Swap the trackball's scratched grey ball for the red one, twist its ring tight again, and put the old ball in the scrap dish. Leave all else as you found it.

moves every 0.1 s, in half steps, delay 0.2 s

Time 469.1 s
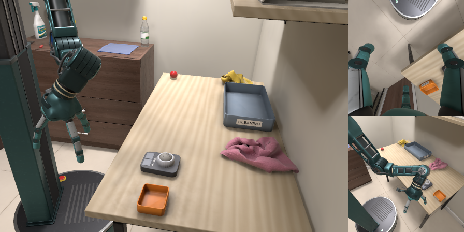C529 R435617409500600500599500517148t500416653i573542653m427542653e421570469

hold
E509500
E530500
E562500
E596500
E624500
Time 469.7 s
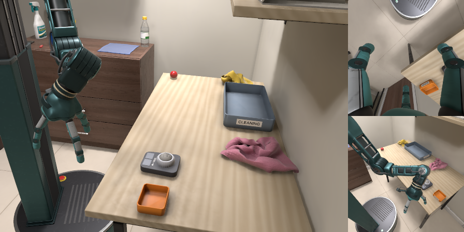C529 R435617409500600500599500517148t500416653i573542653m427542653e421570469

E642500
E649500
E642500
E623500
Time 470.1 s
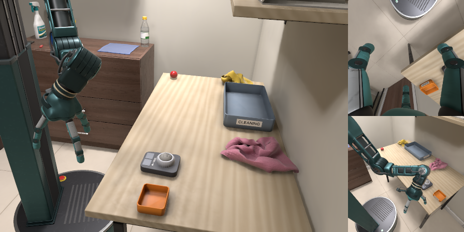C529 R435617409500600500599500517148t500416653i573542653m427542653e421570469

E592500
E556500
hold
hold
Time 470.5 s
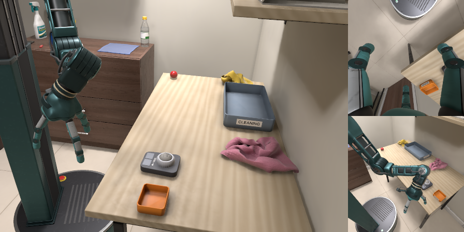C529 R435617409500600500599500517148t500416653i573542653m427542653e421570469

hold
hold
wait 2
R513504494493510491500t500503500i498499500m502499500
R528508489485522481500t500508500i494496500m506496500
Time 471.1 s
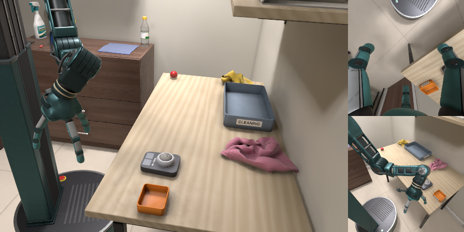C529 R435617409500600500599500517148t500416653i573542653m427542653e421570469

R541510487480534474500t500510500i492496500m508496500
R547508484479544470500t500506502i491495503m509495503
R547504484479550468500t500498500i500500499m500500499
R544500483480552466500t500502499i497498499m503498499
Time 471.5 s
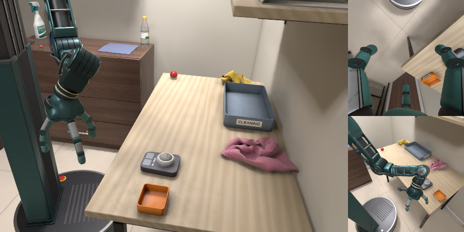C529 R440618407510599490599490503137t500424653i567538653m433538653e421570470

R539496486481554466500t500508498i494496498m506496498
R535494488485556467500t500510499i491495499m509495499
R530494493491558468500t500510500i490494500m510494500
R525496496495560469500t500507500i489494500m511494500
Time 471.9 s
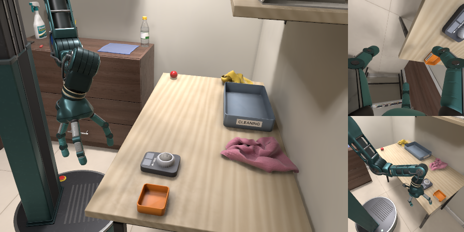C529 R449619403524593472591468475129t500426653i563536653m437536653e420572472

R518496501499560471500t500506500i489494500m511494500
R513496504503560472500t500506500i489494500m511494500
R510498510506562475500t500507500i489494500m511494500
R507502516510562475500t500508500i496497500m504497500
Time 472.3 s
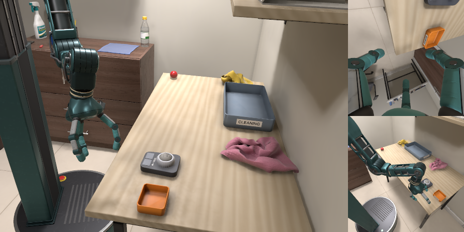C529 R455617401528585455564448443101t500438652i550529652m450529652e419573474

R504504523514562478500t500509500i496498500m504498500
R501504529518560481500t500510500
R502506535521560483500t500505500i491495499m509495499
R501508541523560484500t500515497i478488494m522488494
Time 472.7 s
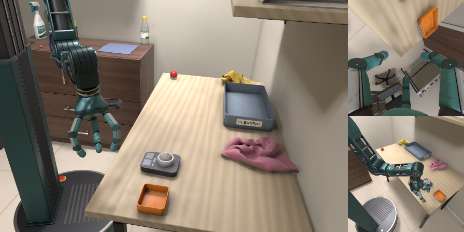C529 R457617404520583448518445419079t500449652i540523652m460523652e418574476

R502510547527558484500t500503500i501500500m499500500
R501510553531556487500
R502510559534556490500
R503510565538554492500
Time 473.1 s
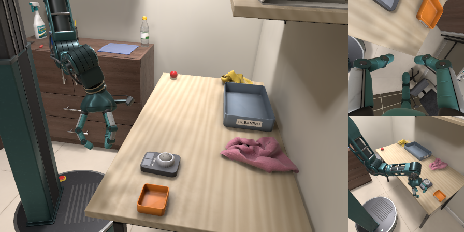C529 R458619413509589456475459412049t500461651i526515650m474515650e416575479

R504506570541552495500
R504502570541546497500
R506498562537538498500
R505496552529530499500
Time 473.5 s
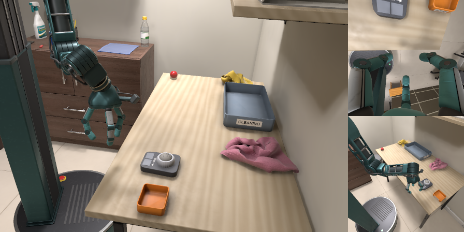C529 R458621427501598479440484422069t500457652i537521652m463521652e415576481

R503496529516516501500
R500500510
R500500500502500500500
hold
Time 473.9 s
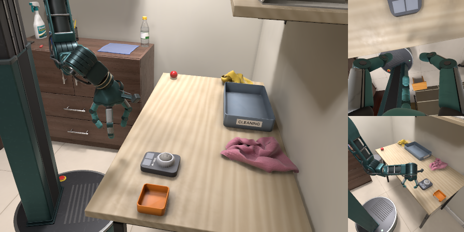C529 R459621438500600499424499435069t500457652i537522652m463522652e414577483

hold
B507500496
B519500490
B532499482
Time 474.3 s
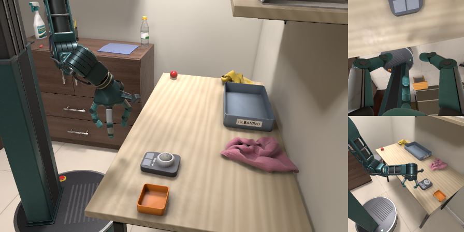C529 R459621438500600500424500435069t500457652i537522652m463522652e414577483

B544499475
R508504501 B554499471
B561498468
B564498464
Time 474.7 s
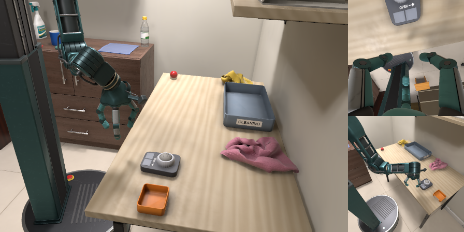C529 R465620437500600500422500438069t500457652i537522652m463522652e425577483

B565498463
B563498466
B558498468
B550499473
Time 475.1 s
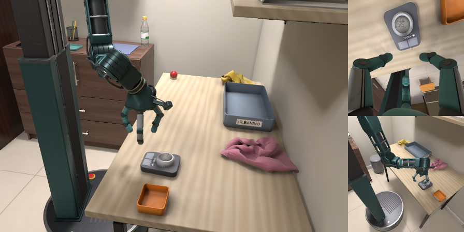C529 R484621432500600500416500446069t500457652i537522652m463522652e449577482

B539499479
B527499485
B514500492
hold
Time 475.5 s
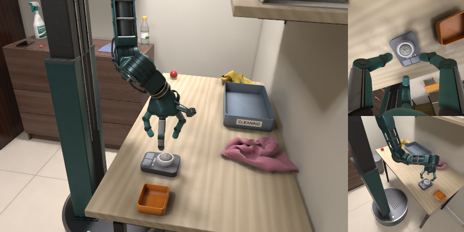C529 R502621426499600500411499454069t500457652i537522652m463522652e468577479

hold
hold
hold
hold
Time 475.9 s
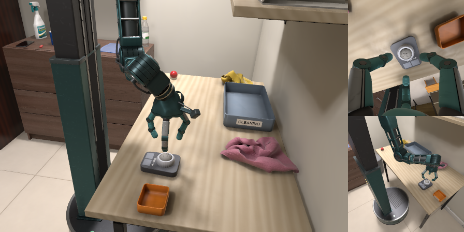C529 R504621424500600500411500455069t500457652i537522652m463522652e471577479

hold
hold
hold
R498502500500514500500
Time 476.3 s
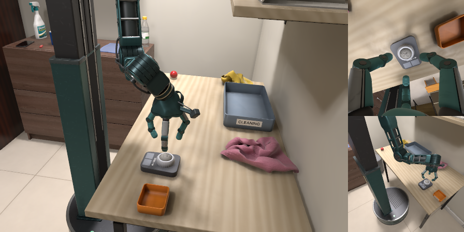C529 R504621424500600500411500455069t500457652i537522652m463522652e471577479

R500506500500530500500
R502510500500544500500
R502510502500552500500
R500512502500558500500
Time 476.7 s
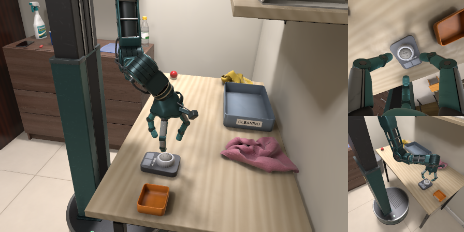C529 R504621424500600500408500461069t500457652i537522652m463522652e470577480

R500512500498560500500
R500512500498560500500
R500512500500560500500
R500512500500560500500
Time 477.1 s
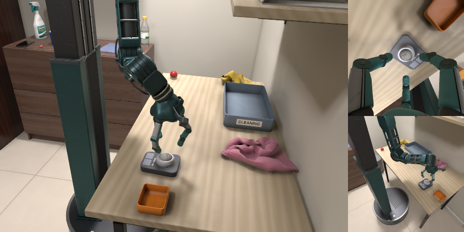C529 R504624424500600501400500504069t500457652i537522652m463522652e469579487

R502512502500560500500
R502512502498558500500
R502512500498556500500
R504512500498546500500
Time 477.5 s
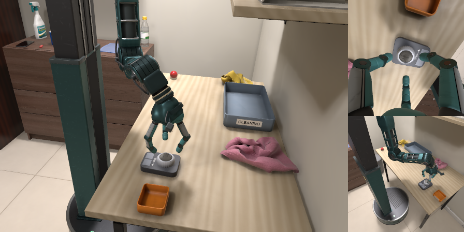C529 R504626424500600501411499546069t500457652i537522652m463522652e468581493

R504510500500534500500
R502506500500520500500
hold
hold
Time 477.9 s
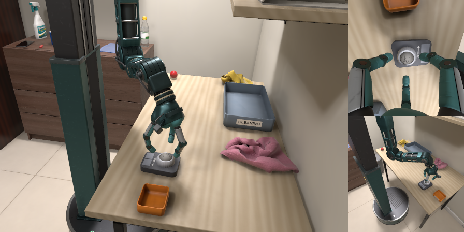C529 R505629424500600500432500573069t500457652i537522652m463522652e467581497

R500500502
hold
hold
hold
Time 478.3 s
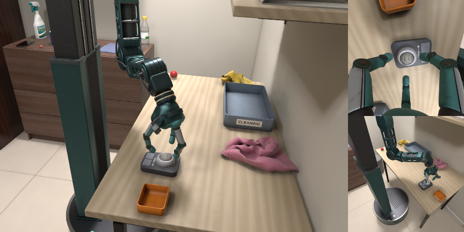C529 R505629424500600500434500575069t500457652i537522652m463522652e467581497

R498512500
R496524502500502500500
R496532504t500504499i495497499m505497499
R498534502500504500500t500501500i499499500m501499500
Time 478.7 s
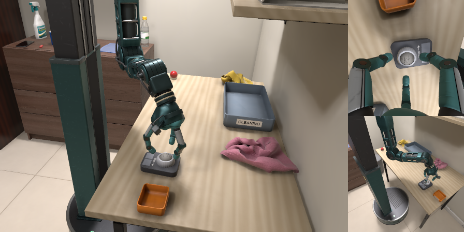C529 R505630424500600500434500575069t500457652i537522652m463522652e467581498

R498532500t500503500i496498500m504498500
R500524500i499499501m501499501
R500516500t500504500i496498500m504498500
R500510500t500504500i496498500m504498500
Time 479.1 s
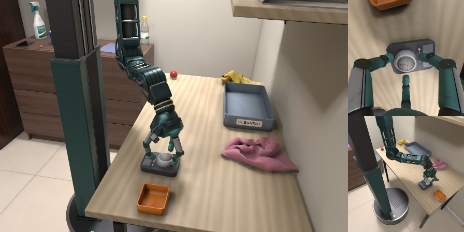C529 R504637425500600501436500577063t500460652i534520652m466520652e466581499

R500506500t500504500i496498500m504498500
Rt500499500i501500500m504498500
Rt500499500i499500500m500500501
Rt500508498i489494497m510494497
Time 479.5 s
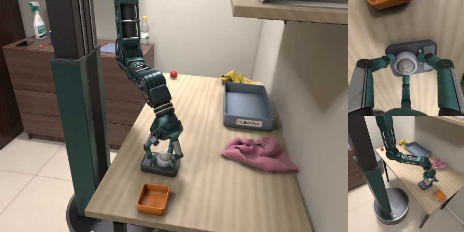C529 R504639425500600500436500577056t500462652i532519652m470518652e466581499

Rt500517495i478488492m520488492
Rt500523492i472484487m527484486
Rm526485487
R500500500500496500500
R500502498500492500500
R500502498500480500500
R500504500500468500500
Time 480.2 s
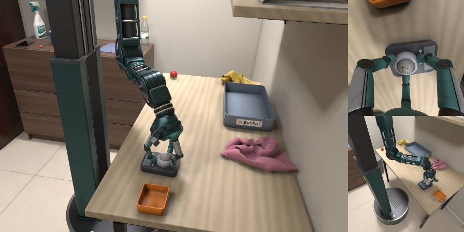C529 R504639425500600500435500576052t500465652i530518652m472516652e466581499

R500504500500454500500
R500502498502444500500
R500502498502434500500
R500502498500424500500
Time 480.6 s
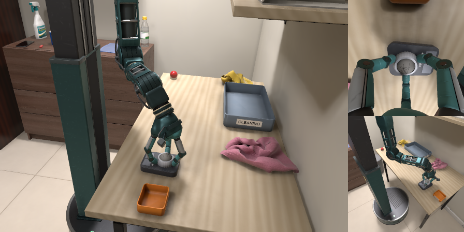C529 R504639425500600500418500557051t500465652i530517652m472516652e467581497

R500502500500418500500
R500502498500416500500
R500502498502416500500
R500500498502416500500
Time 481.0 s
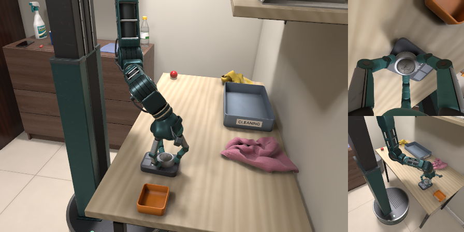C529 R504639425500600500400500506051t500465652i530517652m472516652e468580491

R500500498502414500500
R502500498500416500500
R502500500500428500500
R502500500500442500500t500516495i479488492m519489492
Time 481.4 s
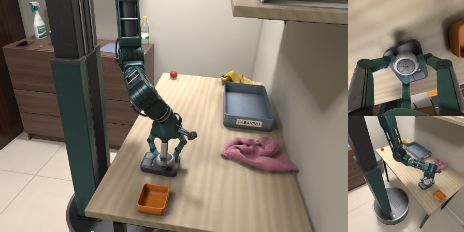C529 R504639425500600500414500448051t500465652i530517652m472516652e470577480

R502500500502466502500t500505499i493496498m507496498
R502500500t500499500i501500500m499500500
R502500500500498500500t500499500
Rt500498500i501501500m499500500
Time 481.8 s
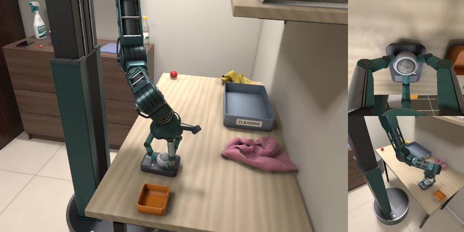C529 R504639425500600500436500423053t500464652i531518652m471517652e473575474

Rt500498500i502501500m499501500
Rt500496500i503502500m497502500
Rt500498500
hold
Rt500499500i501501500m497502500
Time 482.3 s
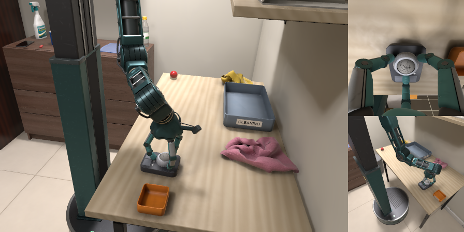C529 R504639425500600500437500423060t500461652i534519652m468518652e473575474

hold
hold
hold
hold
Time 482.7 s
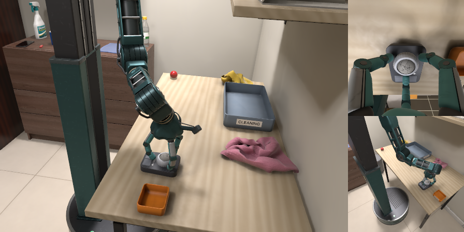C529 R504639425500600500437500423065t500459652i535520652m464521652e473575474

R500498500500504500500
R500498500500530500500
R498500500500558500500
R498500502500582500500
R500500502500594500500
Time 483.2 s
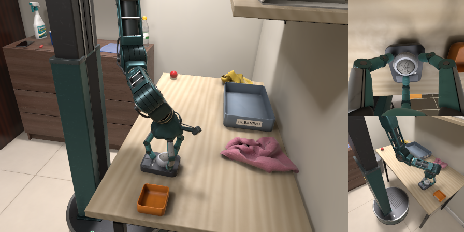C529 R504639425500600500426500432065t500459652i535520652m464521652e473575475

R500500502500598500500
R500500502500600500500
R502500502500600500500
R502500502498596500500t500502500i498499500m502499500
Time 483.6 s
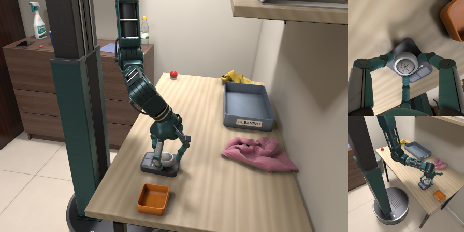C529 R504639425500600501400500493065t500459652i535520652m464521652e469579485

R500500502498588500500t500504500i496498500m504498500
R502500502498576500500
R502500500500546498500t500504500i496498500m504498500
Rt500504500i496498500m504498500
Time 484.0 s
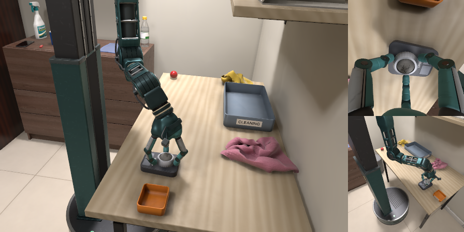C529 R504639425500600500417500556060t500462652i533519652m466519652e467581496

R500500500500502500500i501500500m504498500
Rt500499500i499500500m500500501
Rt500507498i489494497m510494497
Rt500516495i478487492m520488492
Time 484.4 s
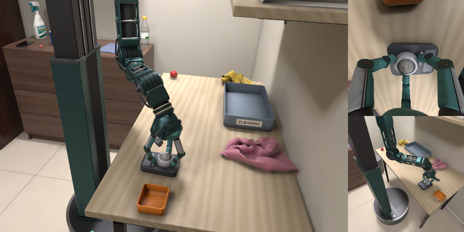C529 R504639425500600500426500567056t500464652i533519652m469518653e466581498

Rt500522492i472484487m527484487
R500502500500498500500
R500504500500492500500
R500504500500482500500
R500504500500472500500
R500504500500460500500
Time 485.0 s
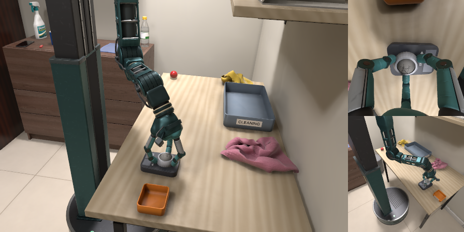C529 R504639425500600500424500565052t500466652i530518652m471517652e467581498

R500504500502450500500
R498504500502440502500
R498504500500432500500
R500502500500426500500
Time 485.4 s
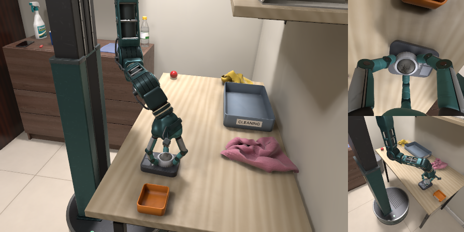C529 R504639425500600500410500543052t500466652i530518652m471517652e467581495

R500502500502422500500
R500502498502420500500
R500502498500420500500
R500502498500422500500
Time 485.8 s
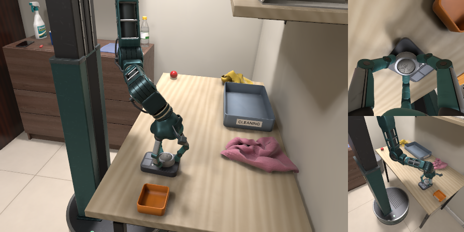C529 R504639425500600500400500493051t500466652i530518652m471517652e469579487

R500502498500422502500
R500500498502432502500
R500500498502446500500
R500494500500472500500
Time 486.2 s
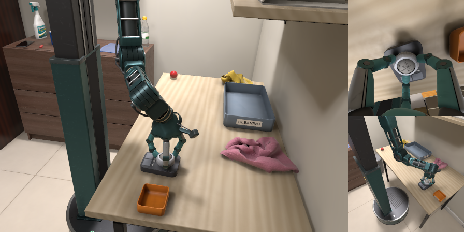C529 R504639425500600500419500441051t500466652i530518652m471517652e471577478

R500484500500494500500
R500468500500514500500
R500456500500526500500i474483488m525486488
R500454502500530500500i474483488
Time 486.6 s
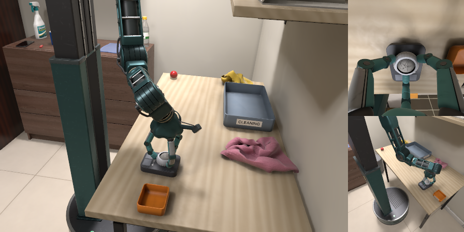C529 R504638425500600500436500423051t500466652i530518652m471517652e473575474

R500460502500528500500i474483488
R500476500500518500500i474483488
R500492500i474483488
Ri474483488
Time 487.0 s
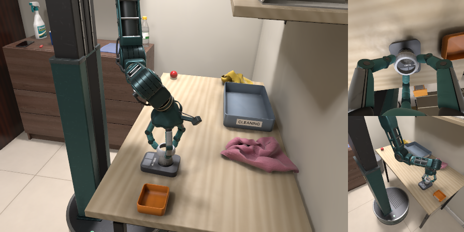C529 R504628425500600500422500437052t500466652i530518652m471517652e472576477

R500500500i474483488
R504500500i474483488
R526502496i474483488
R551506490i474483488
R577510487i474483488
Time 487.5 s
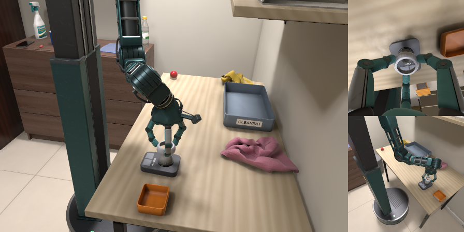C529 R504627425500600500420500440052t500466652i530518652m471517652e472576477

R593514483i474483488
R593522483500500500500i474483488
R581528486i474483488
R560538492i474483488
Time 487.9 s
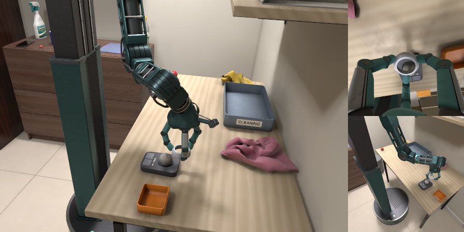C529 R518629422500600500420500440051t500466652i530518652m471517652e478573472

R536546495i474483488
R516548497i474482488
R504542498t500516495i480486492m519489492
R500532500t500505499i493495498m507496498
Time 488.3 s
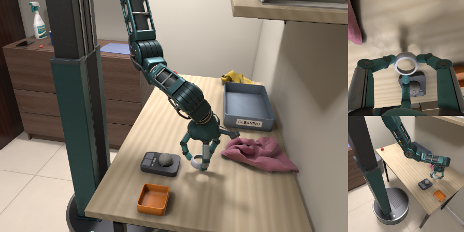C529 R532637420499600500420499440051t500466652i530518652m471517652e486568466

R500520500t500499500i501500500m499500500
Rt500499500
R500502500t500499500i501501500m499501500
Rt500498500i501501500m499501500
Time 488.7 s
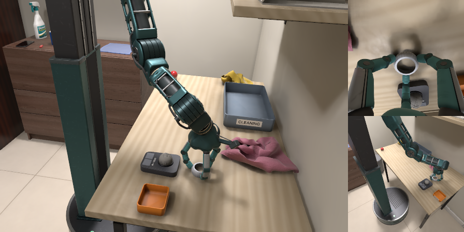C529 R532644420500600500420500440054t500464652i532518652m470517652e487567464

Rt500495500i504502500m495503500
Rt500494500i504502500m495503500
Rt500497500
R500496500
R500484500
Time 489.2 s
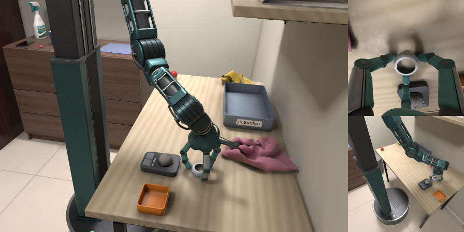C529 R532645420500600500420500440064t500459652i535520652m466520652e487567464

R496468502t500501500i499499500m501500500
R486454503500502500500t500503500i495497499m505497499
R470444506500504500500t500501500i498499500m502499500
R448444508500506500500t500503500i496498500m504498500
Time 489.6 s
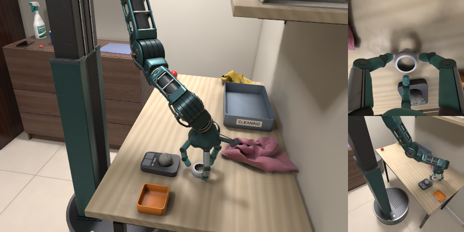C529 R532641420500600500420500440067t500458652i536521652m464521652e486568465

R429454513502508500500t500509498i489494497m510494497
R415470516502510502500t500501500i499499500m501499500
R409484516500510502500i503502501m497502501
R419494514500508502500
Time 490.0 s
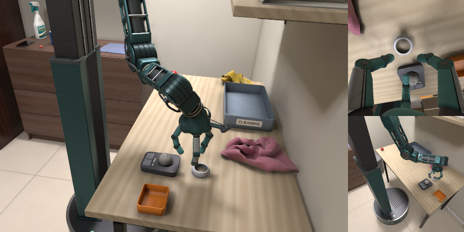C529 R522630422500600500418500443054t500463652i530518651m470517651e480573471

R435498511500506500500t500499501
R464500507
R488500503500502502500
hold
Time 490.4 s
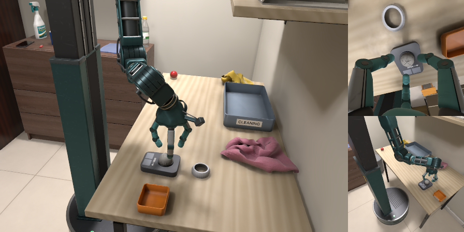C529 R506628425500600500415500448059t500461652i533519652m467519652e472577478

hold
hold
hold
R500512500t500501500
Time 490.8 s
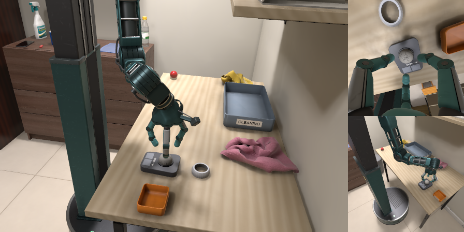C529 R504628425500600500414500449059t500462653i533519652m467519652e471577479

R500526500t500504499i495497499m505497499
R500536500t500503500i498499500m502499500
R502536500t500503499i496498499m504498499
R500532500t500507498i492495498m508495498
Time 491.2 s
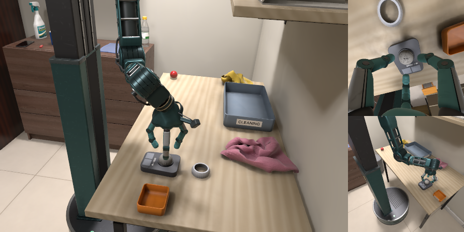C529 R504630425500600500414500449059t500462653i533519652m467519652e471577479

R500526500t500501500i499499500m501499500
R500518500t500504499i495497499m505497499
R500512500t500501501i499500501m501500501
Rt500502501i498499501m502499501
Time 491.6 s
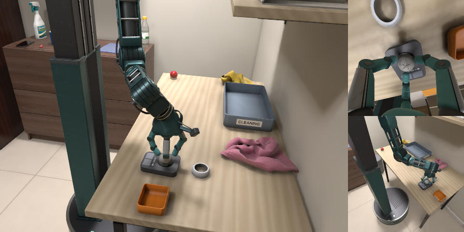C529 R504637425499600500414499449044t500469651i526515651m474515651e471577479

Rt500502501i502501501m497502501
Rt500504501
Rt500502500
Rt500504498i493496498m507496498
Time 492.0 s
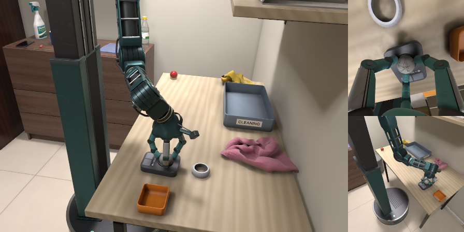C529 R504639425499600500414499449043t500470652i526515652m474515652e471577479

Rt500508496i486492495m515492495
R500498500t500512495i482490493m518490493
R500490500
R500482498
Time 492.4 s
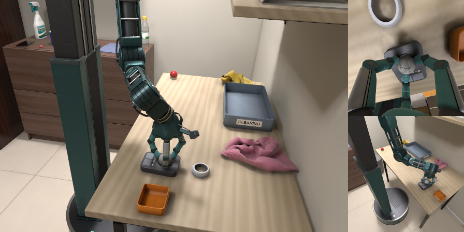C529 R504639425499600500414499449039t500473651i525514652m475514652e471577479

R499472488500506500500
R496464472502514500500i485491493
R492462450500524500500
R489468431500534500500
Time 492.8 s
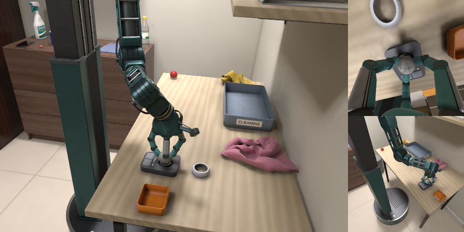C529 R504636424499600500413499450038t500474651i524514652m476514651e471577479

R486478413500544500500
R485488403500550500500
R485496401500550500500
R485498405498548500500
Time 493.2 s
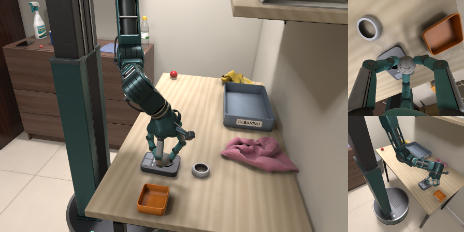C529 R502629410500600501404500471038t500474651i524514652m476514651e471573470

R486500419498540500500
R490500437498532500500
R494500466498518500500
hold
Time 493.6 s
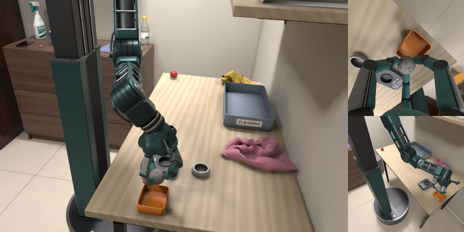C529 R499629393500600501400500502038t500474651i524514652m476514651e471566456

R500500500
Rt500510496i485490493
hold
Ri485490493
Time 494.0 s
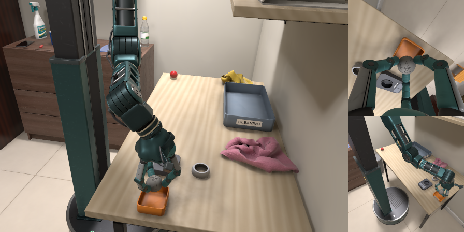C529 R498629386500600501401500513038t500474651i524514652m476514651e471563453

Ri485490493m515490493
Ri485490493m515490493
R500500502i485490493m515490493
R494510500i485490493m515490493
R488520499i485489493m515490493
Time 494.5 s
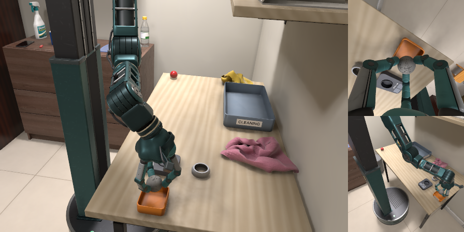C529 R498629386500600500401500513038t500474651i524514652m476514651e471563453

R486530499500502500500i485489493m515490493
R490536499i485489493m515490493
R494536500t500510497i485489493m515490494
R498530500t500507497i489492495m511492495
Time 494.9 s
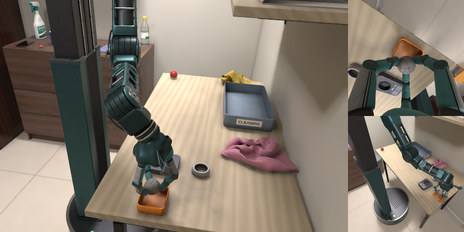C529 R497632386500600500401500513038t500474651i524514652m476514651e470563453

R500520500t500503499i496497499m504497499
R500512500t500499500i501500500m499500500
R500506500t500499500
Rt500498500i501501500m499501500
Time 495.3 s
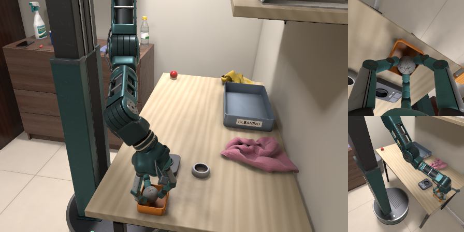C529 R495639386500600500401500514039t500474651i524514652m475514652e470562451

Ri501501500m499501500
hold
hold
Rt500498500
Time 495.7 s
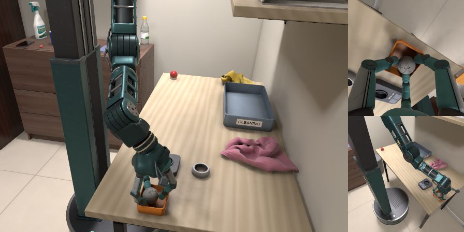C529 R495640386500600500401500514043t500471652i526515652m473515652e470561451

R500494502t500497500i502501500m499501500
R504480506
R511466511500498500500t500496500i504502500m497502500
R524456526500492500500t500496500
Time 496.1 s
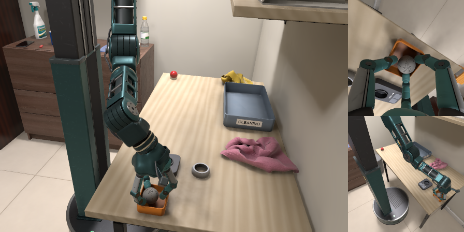C529 R496639386500600500401500514046t500469652i528516652m472516652e470561451

R539452545500488500500t500495501i504502500m496502500
R557454566500484500500t500496501m497502500
R566462582502482500500i502501500
R571474593502480500500
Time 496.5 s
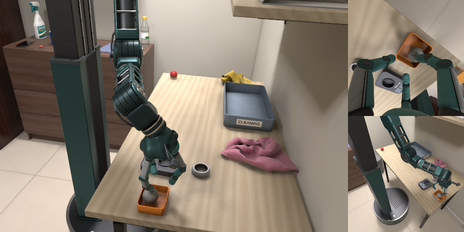C529 R500631391500600500400500509054t500464652i531518652m470518652e472567458

R569484597500480500500
R567492602500478500500
R564498606502478500500
R560500608502478500500
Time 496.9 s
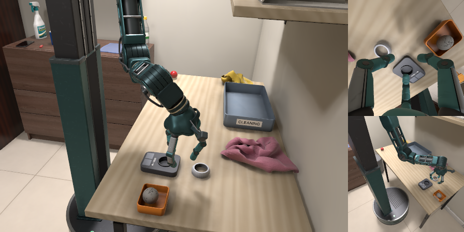C529 R516625413499600499400499493059t500462653i533519652m467519652e475574471

R556500610502478500500
R552500611502478500500
R546500613502478498500
R542500615502478498500
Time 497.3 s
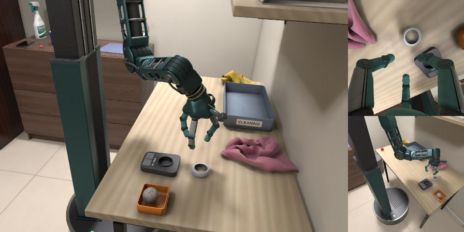C529 R529625435499600500403499477059t500462653i533519652m467519652e476578484

R540500617500478500500
R536500616500478500500
R530500616502480498500
R526502618502480498500
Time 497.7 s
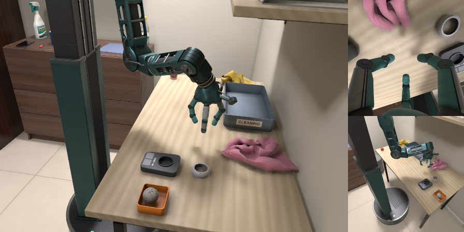C529 R538625460499600499408499462059t500462653i533519652m467519652e474580495

R523500621502478500500
R519500621502478500500
R517500621502478500500
R511500624502478500500
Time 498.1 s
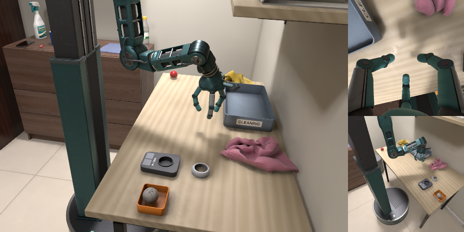C529 R543625485499600499415499448059t500462653i533519652m467519652e470581502

R507500624502478500500
R503500622502478498500
R499500622502478498500
R495500623502478500500
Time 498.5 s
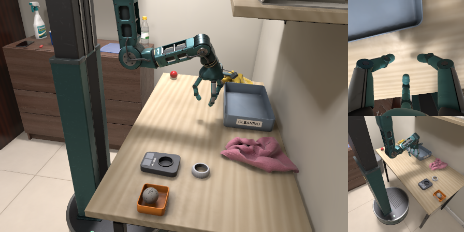C529 R545625508499600499423499437059t500462653i533519652m467519652e468581505

R493500623502478500500
R488500621502478500500
R483500622502480500500
R478500620502480500500
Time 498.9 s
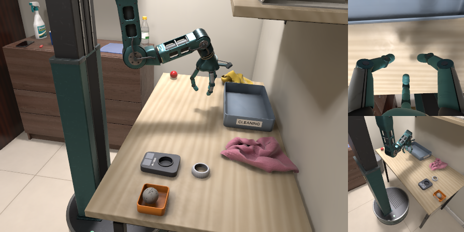C529 R544625537500600499436499424059t500462653i533519652m467519652e470581507

R474500620502478500500
R468500619502478500500
R464500617502478500500
R460500615502478502500
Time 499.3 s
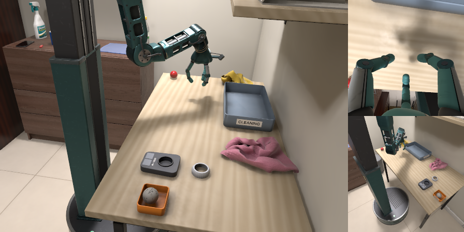C529 R540625559500600499446499416059t500462653i533519652m467519652e474581512

R458498615502478502500
R454498614502478500500
R448498612502478500500
R443500608502478500500
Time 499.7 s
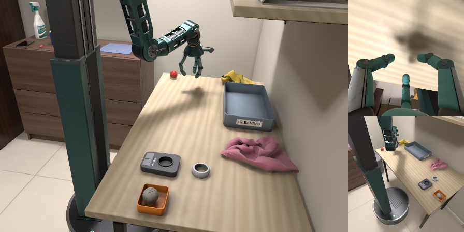C529 R530625586499600499462499407059t500462653i533519652m467519652e479579521

R441500604502480500500
R441504596502480500500
R446508584500482500500
R456516563500486502500
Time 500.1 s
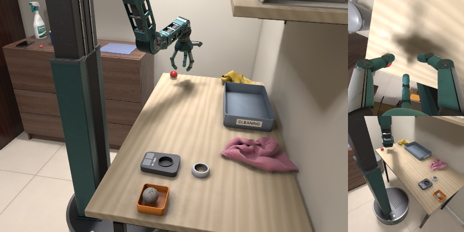C529 R520625606500600499475499403059t500462653i533519652m467519652e481575534

R471516542502490502500
R485510519
hold
hold
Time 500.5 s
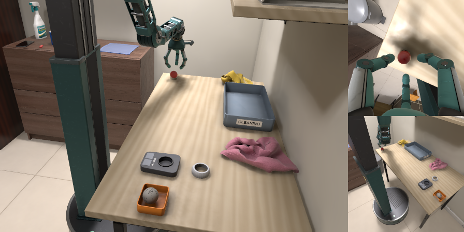C529 R510628621500600499487499401059t500462653i533519652m467519652e481571543

hold
hold
R498514500t500501500i499500500
R494526498t500502500i498499500m502499500
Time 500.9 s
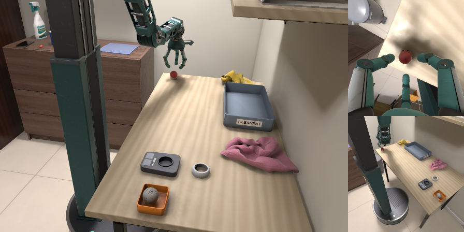C529 R510628621499600500487500401059t500462653i533519652m467519652e481571543

R492538499500498500500t500504499i496498499m504498499
R492540499t500502500i499499500m501499500
R496536500t500503500i497498500m502499500
R498530500t500506498i493496498m507496498
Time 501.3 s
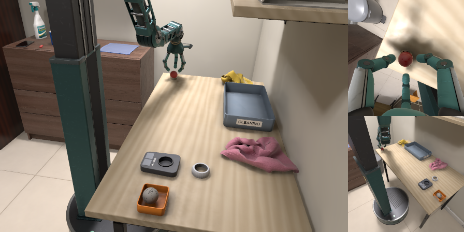C529 R509634621499600500487500401053t500465652i530518652m470518652e480571543

R500522500t500504500i497498500m503498500
R500514500t500503501i497498501m502499501
R502506500t500502501i498499501m501499501
Rt500504501i497498501m503498501
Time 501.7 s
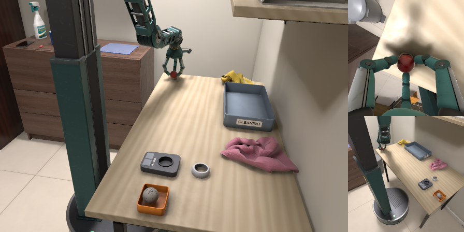C529 R508640621499600500487500401044t500470652i526515651m473515651e480571544

Rt500505500i496498500m504498500
Rt500502499i497499499m502499499
Rt500507497i491495496m508495497
Rt500512495i485492493m514492494
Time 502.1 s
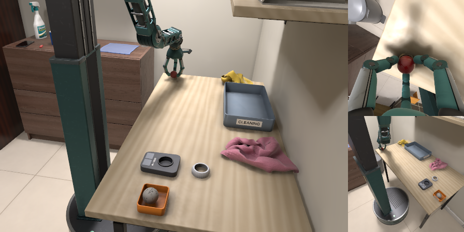C529 R509640621499600500487500401040t500472653i525514653m474515653e480571544

R500498500t500513495i484491493m516491493
R498486500
R500470500
R502448498
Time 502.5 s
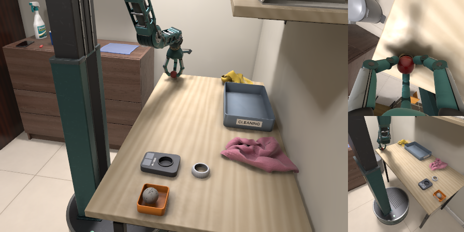C529 R509640621499600500487500401038t500473652i523514652m475514652e480571544

R505430492
R514426477500504500500
R527436458500506500500
R543458433498510500500
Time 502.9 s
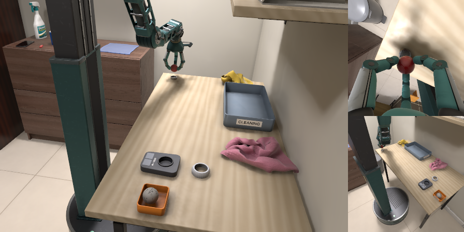C529 R509631620499600500487500401038t500473652i523513652m475514652e480572542

R554478412498512500500
R559492398498514500500
R558498390500516500500
R554500386500516500500
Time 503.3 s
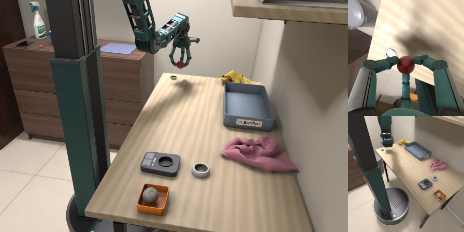C529 R518621605500600500480500402038t500473652i523513652m475514652e480575534

R548500382498516500500
R542500383498516500500
R538500381498516500500
R534500379498514500500
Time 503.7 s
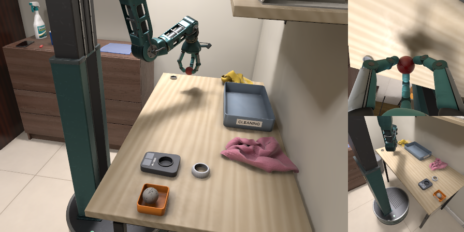C529 R528621584499600501470500405038t500473652i523513652m475514652e478579521

R529500378498514500500
R523500376498516498500
R517500376498516498500
R513500377498516500500
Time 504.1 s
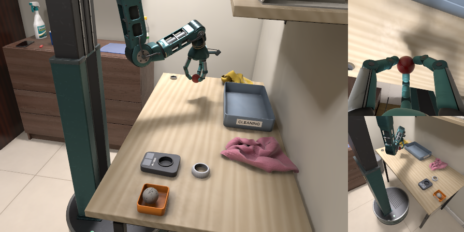C529 R535620558499600501459500409038t500473652i523513652m475514652e473581511

R509502375498516500500
R505504375498516500500
R499504374498516500500
R493506374498514500500
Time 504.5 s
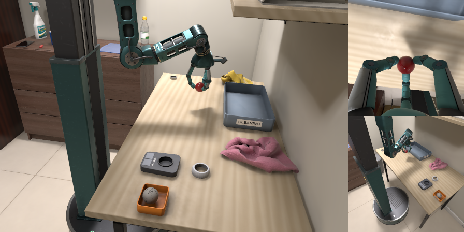C529 R538621532500600501449500414038t500473652i523513652m475514652e467582506

R489508374498514500500
R485510377498516500500
R481510377498516502500
R475510377498516502500
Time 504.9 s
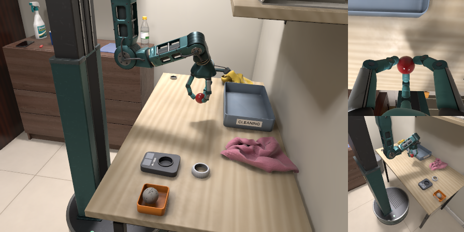C529 R536622503500600501439501421038t500473652i523513652m475514652e464582506

R471508376498516500500
R467508378498516500500
R461510378498514502500
R458510381498514502500
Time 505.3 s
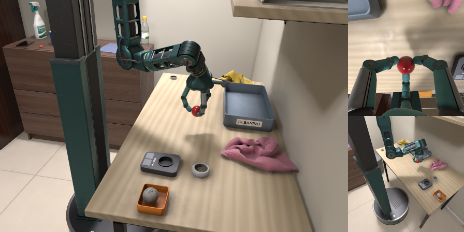C529 R531624477500600501430501429038t500473652i523513652m475514652e466582504

R452508383498516502500
R448508385498516502500
R442508386498516500500
R440508392498516500500
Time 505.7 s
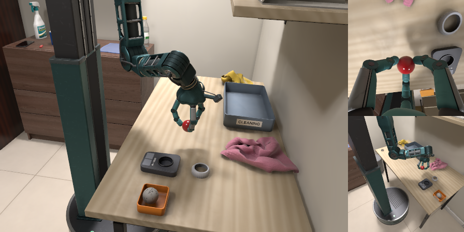C529 R521626453500600501422501437038t500473652i523513652m475514652e470581496

R441508400498514502500
R446506418498512502500
R457506437498510502500
R476502466
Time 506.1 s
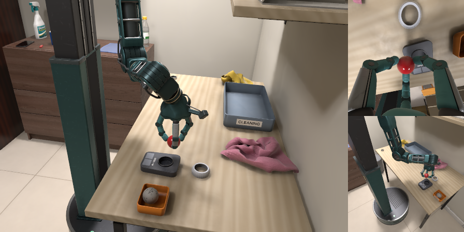C529 R509628431500600501416500446038t500473652i523513652m475514652e472578484

hold
R500500500
hold
hold
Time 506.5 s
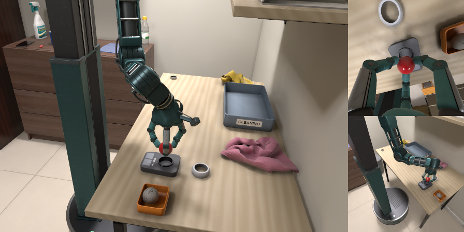C529 R504628425500600500414500449038t500473652i523513652m475514652e471577479

R500498500
hold
hold
R502514500
R504528500
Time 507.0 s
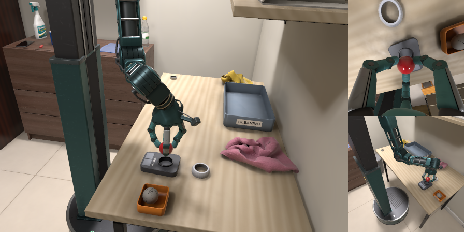C529 R504628425499600500414499449038t500473652i523513652m475514652e471577479

R502534500
R502534498
R500530498
R500524500t500509496i488494495m512493495
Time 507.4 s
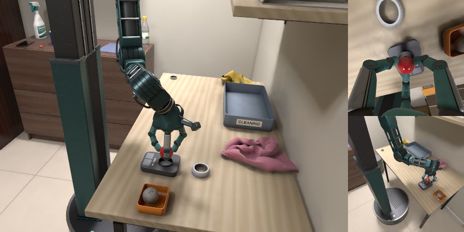C529 R505632425499600500414499449038t500473652i523513652m475514652e471577479

R500516500t500503499i496498499m504498499
R500512502t500499500i501500500m499500500
Rt500499500m499501500
Rt500498500i501501500m499501500
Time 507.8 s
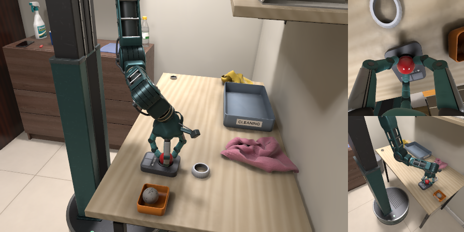C529 R505638424499600500414499449038t500473652i523514652m475514652e471577479

Rt500498500i502501500m499501500
Rt500496500i504502500m497502500
R500500500i503502500
Rm499501500
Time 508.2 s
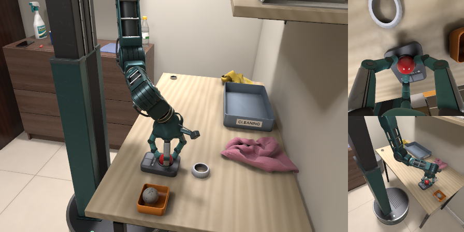C529 R505639425499600500414499449044t500470652i526515652m473516652e471577479

R500498500t500499500i501501500
R502486500t500499500
R504474500t500497500i503502500m498501500
R516466497t500495500i504502500m496502500
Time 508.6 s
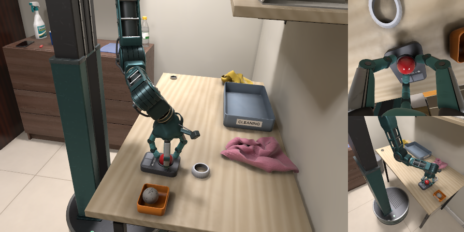C529 R505639425499600500414499449050t500467652i529516652m471517652e471577479

R532464496t500498500i502501500m498501500
R555472490t500494500i506503500m494503500
R573484487t500497500i503502500m497502500
R583496486t500495500i505503500m495503500
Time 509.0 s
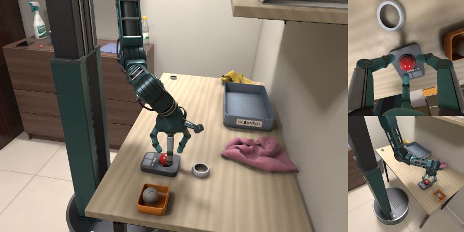C529 R508633424500600500414499449057t500463652i532518652m468518652e473576478

R585504486
R573508489
R558506492
R532502496
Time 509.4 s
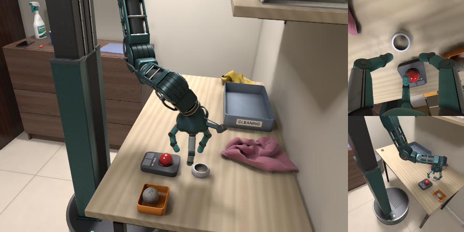C529 R524631421499600500414499449067t500458652i536521652m463521653e480573471

R512500499500500498500
hold
hold
hold
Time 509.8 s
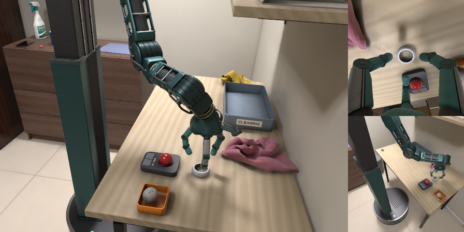C529 R532632420499600500414499449069t500457652i537522652m463522652e485570468

hold
R500514498
R500528500t500501500i499499500m501499500
R500538500
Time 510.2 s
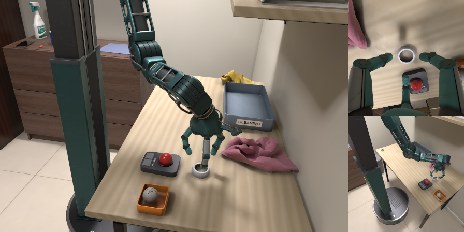C529 R532632420500600500414500449069t500457652i537522652m463522652e485570468

R502542500
R502540500
R500532500t500503500i498499500m502499500
R500520500t500505500i496497500m504497500
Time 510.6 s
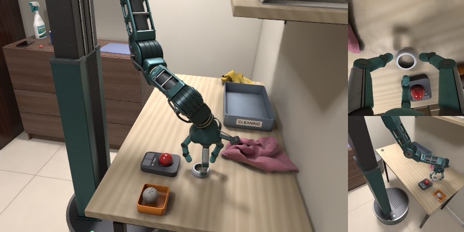C529 R532640420500600500414500449067t500458652i536521652m463521652e485569467

R500512500t500505500
Rt500505500i496497500m504497500
R500502500t500505500i496497500m504497500
Rt500505500i496497500m504497500
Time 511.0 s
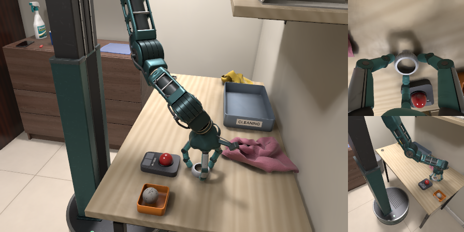C529 R533644420500600500414500449058t500463652i533519653m467519653e486568466

Rt500504499i495497499m505497499
Rt500512496i484491494m516491494
Rt500520492i474485488m526485488
Rt500522492i472484487m528484487
R500490502
R496478502t500521492i474485488
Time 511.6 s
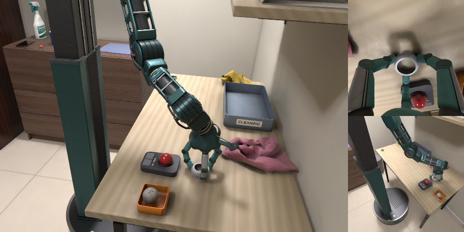C529 R533644420500600500414500449052t500466652i530517652m470517652e486568466

R488460501
R476448502
R454442505
R434440509
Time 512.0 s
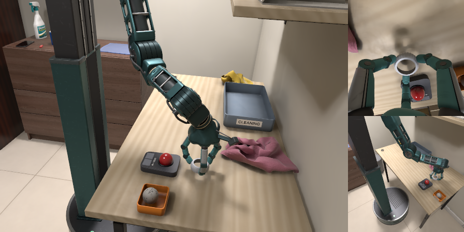C529 R531639420500600500414500449052t500466652i530517652m470517652e485570468

R416448510
R411458510
R418472510
R434482509
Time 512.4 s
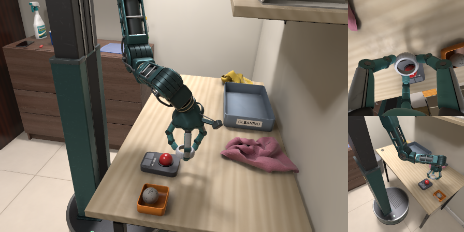C529 R517627422500600500414500449052t500466652i530517652m470517652e478574473

R462492505
R486498501
hold
hold
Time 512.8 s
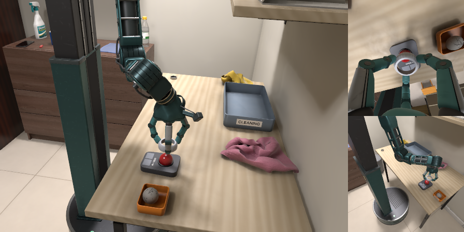C529 R505624423500600500414500449052t500466652i530517652m470517652e472576477

hold
hold
Re500486500
Re500476502
R500502500e500468502
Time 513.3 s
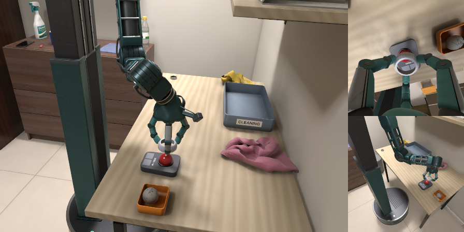C529 R505624423500600500414500449052t500466652i530517652m470517652e472576477

Re498466502
Re500462502
Re500464500
R500500500e500466500
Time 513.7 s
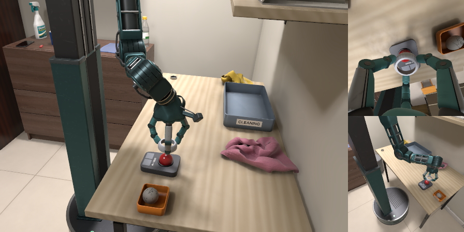C529 R505624423500600500414500449052t500466652i530517652m470517652e472570477

Re500470500
R500498500
Re500488500
hold
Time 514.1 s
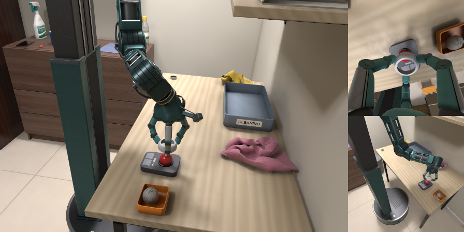C529 R505624423500600500414500449052t500466652i530517652m470517652e472563477

hold
hold
hold
R500504500500486500500
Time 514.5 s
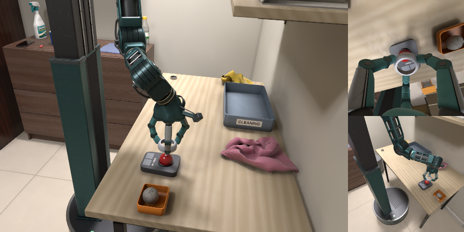C529 R505624423500600500414500449052t500466652i530517652m470517652e472561477

R500510502500472500500
R500514502500462500500
R498516504500460500500
R496514506500462500500
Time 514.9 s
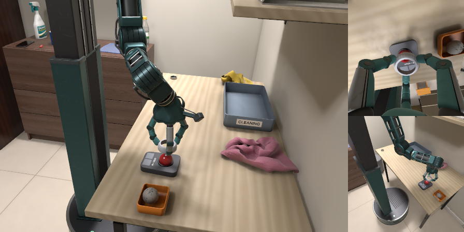C529 R505625423500600500420500441052t500466652i530517652m470517652e472561476

R497512508500470500500
R498506504500484500500
hold
hold
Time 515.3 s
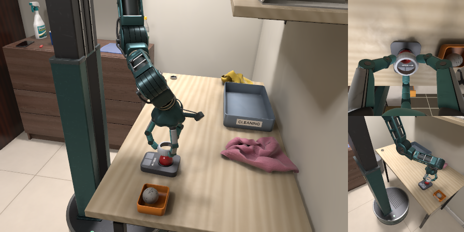C529 R505628424500600500438500422052t500466652i530517652m470517652e474559473

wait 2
R498504502500484500500
R498510502500466500500
R498516502500450500500
R498518500500442500500
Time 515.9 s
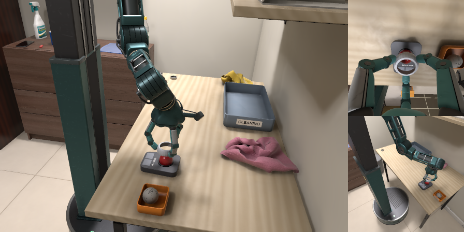C529 R504628425500600500443500418052t500466652i530517652m470517652e474559472

R498520500500436502500
R500520498500434502500
R500518498500434500500
R500512500500434500500
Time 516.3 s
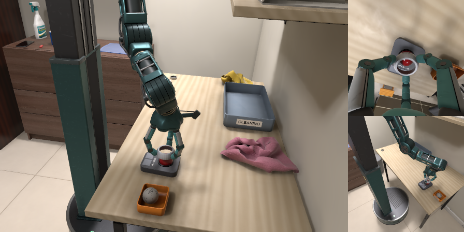C529 R504632425500600500479500402052t500466652i530517652m470517652e478556467

R500508500500432500500
R500504500500432500500
R500504502500432500500
R500504502500434500500
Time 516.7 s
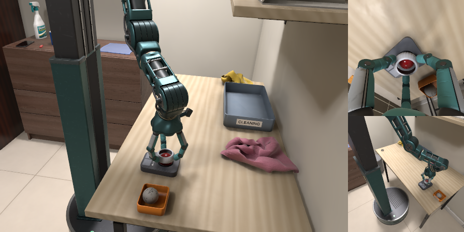C529 R504635425500600500521500402052t500466652i530517652m470517652e483553464

R500506502500436500500
R500508502500440500500
R500510500500450500500
R502510500500462500500
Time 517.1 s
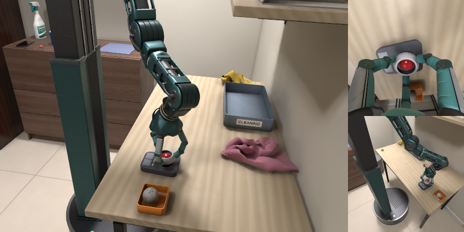C529 R504636425500600500569500428052t500466652i530517652m470517652e486553465

R502512500500478502500
R500512500498494502500
R500506500498520500500
R500504500500542498500
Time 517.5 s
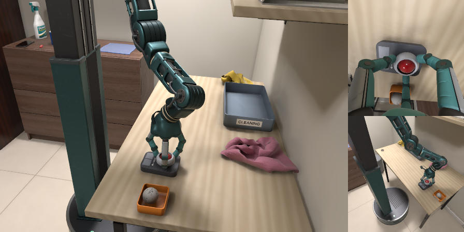C529 R504639425500600500587500450052t500466652i530517652m470517652e487554467

R500504500500564500500
R500504500500578500500
R500504500500584500500
R500504500500584498500
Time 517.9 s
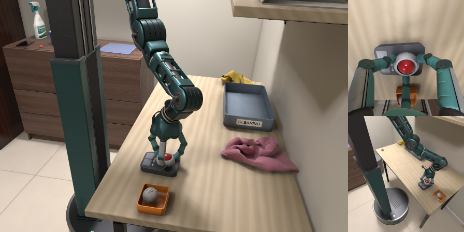C529 R504639425500600499572500430052t500466652i530517652m470517652e487552464

R500504500500584498500
R500504500500586500500
R500506500500586500500
R498506500500584500500
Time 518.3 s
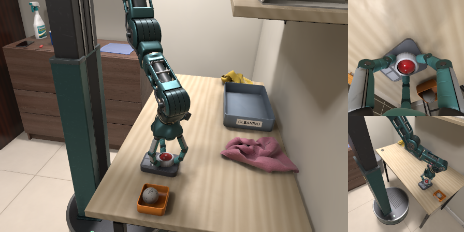C529 R504639425500600499521499402052t500466652i530517652m470517652e483552462

R498504500500584498500
R498504500500586498500
R498506500500586500500
R498506500500586500500
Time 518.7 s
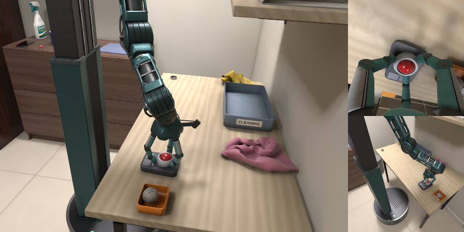C529 R504639425499600500462499407052t500466652i530517652m470517652e478555466

R498504500500586500500
R498506500500584500500
R498506500500584500500
R498506502500584500500
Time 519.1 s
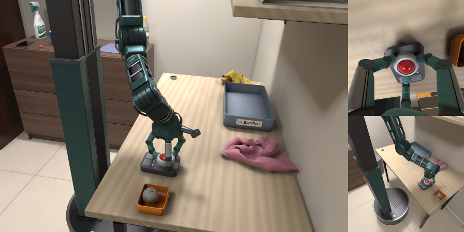C529 R504639425499600500416499445052t500466652i530517652m470517652e472560475

R498506502500584500500
R498506502500580500500i474486489m526483488
R500506502500572500500i474486489m526483488
R500506502500562500500i474486489m526483488
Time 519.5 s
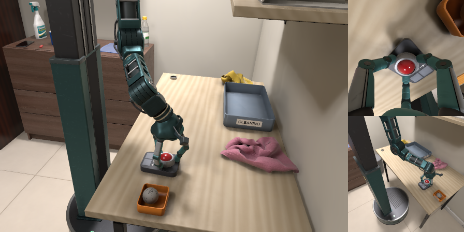C529 R504639425499600501400499501052t500466652i530517652m470517652e469564486

R500506502500550500500i474486489m526483488
R500506502500540500500i474486489m526483488
R500506502500532500500i474486489m526483488
R500506502500526500500i474486489m526483488
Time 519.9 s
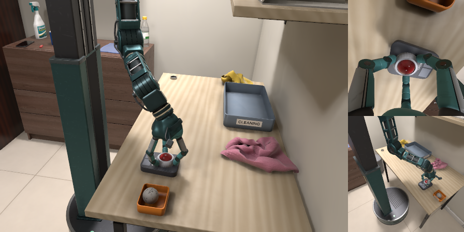C529 R504639425500600500409500541052t500466652i530517652m470517652e468565493

R500506502500518500500i474486489m526483488
Ri474486489m526483488
Ri474486489m526483488
Ri474486489m526483488
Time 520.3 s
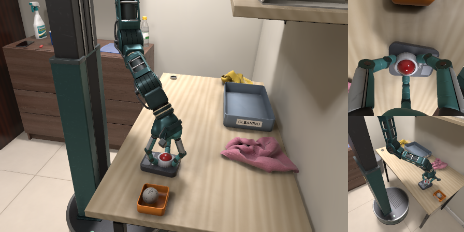C529 R504639425500600500419500558052t500466652i530517652m470517652e467566495

Rt500516494i480489492m520487491
R500504502t500506498i493496498m507495498
Rt500499500i501500500m500500501
Rt500499500m499500500
Rt500498500i501501500m499501500
Rt500498500i502501500m499501500
Rt500494500i505503500m495503500
R500502502t500494500m494504500
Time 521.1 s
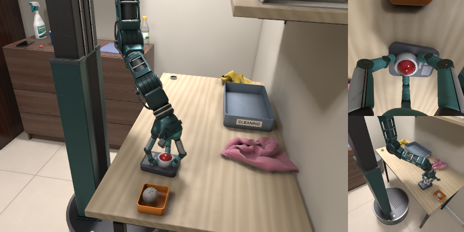C529 R504640425500600500420500560057t500464652i532518652m468519652e467566495

Rm493504500
Ri502501500
Ri502501501m496502501
Ri502501501
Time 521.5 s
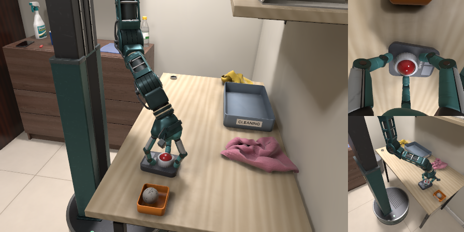C529 R504640425500600500420500560068t500458652i536521652m463522652e467566495

Ri502501501
R500500502i502501501
R500498502m500500501
R500486500i502501500m501499500
R498470500t500496501i505503500m499500500
R496452504t500491500i507504499m495503499
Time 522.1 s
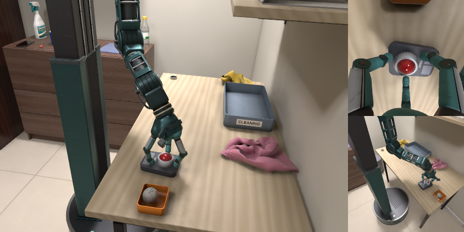C529 R504639425500600500420500560071t500457652i538522653m460523653e467566495

R495440512t500497500i501501499m499501499
R491432519t500494500i504502500m495503500
R488430525t500497500i502501500m497501500
R488438525t500492500i507504500m493504500
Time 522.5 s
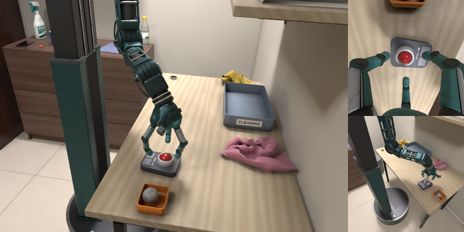C529 R503631426500600500420500560081t500451652i543525652m458524652e466566498

R488450523t500488500i511506500m490506500
R493472513t500484500i514508500m486508500
Rt500483500i515509500m485509500
Rt500482500i515509500m484509500
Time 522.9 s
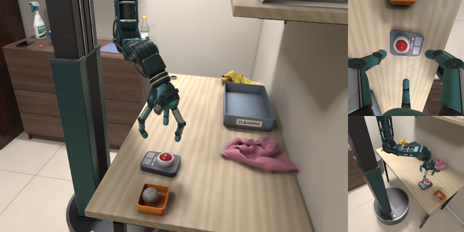C529 R501618431500600500420500560096t500443653i549528653m451528653e464567503

Rt500485500i515508500m485508500
R500500500
Rt500495500
Rt500499500
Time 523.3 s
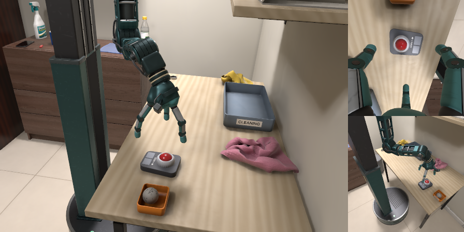C529 R501616431500600500420500560147t500418653i571541653m429541653e464567504

hold
hold
hold
hold
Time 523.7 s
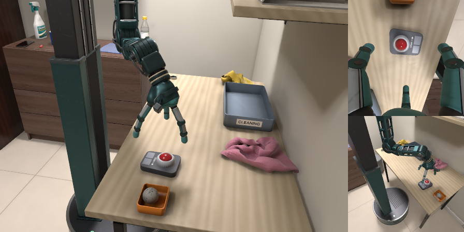C529 R501616432500600500420500560148t500416653i573542653m427542653e464567504

hold
hold
hold
hold
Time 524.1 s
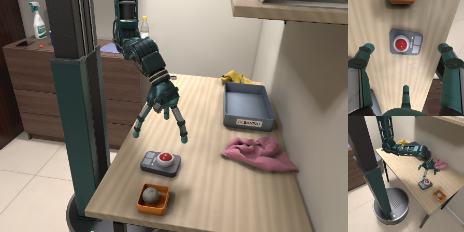C529 R501616432500600500420500560148t500416653i573542653m427542653e464567504

hold
hold
hold
hold
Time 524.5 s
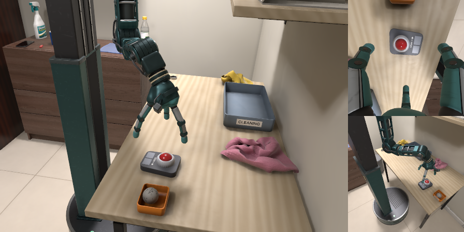C529 R501616432500600500420500560148t500416653i573542653m427542653e464567504

done
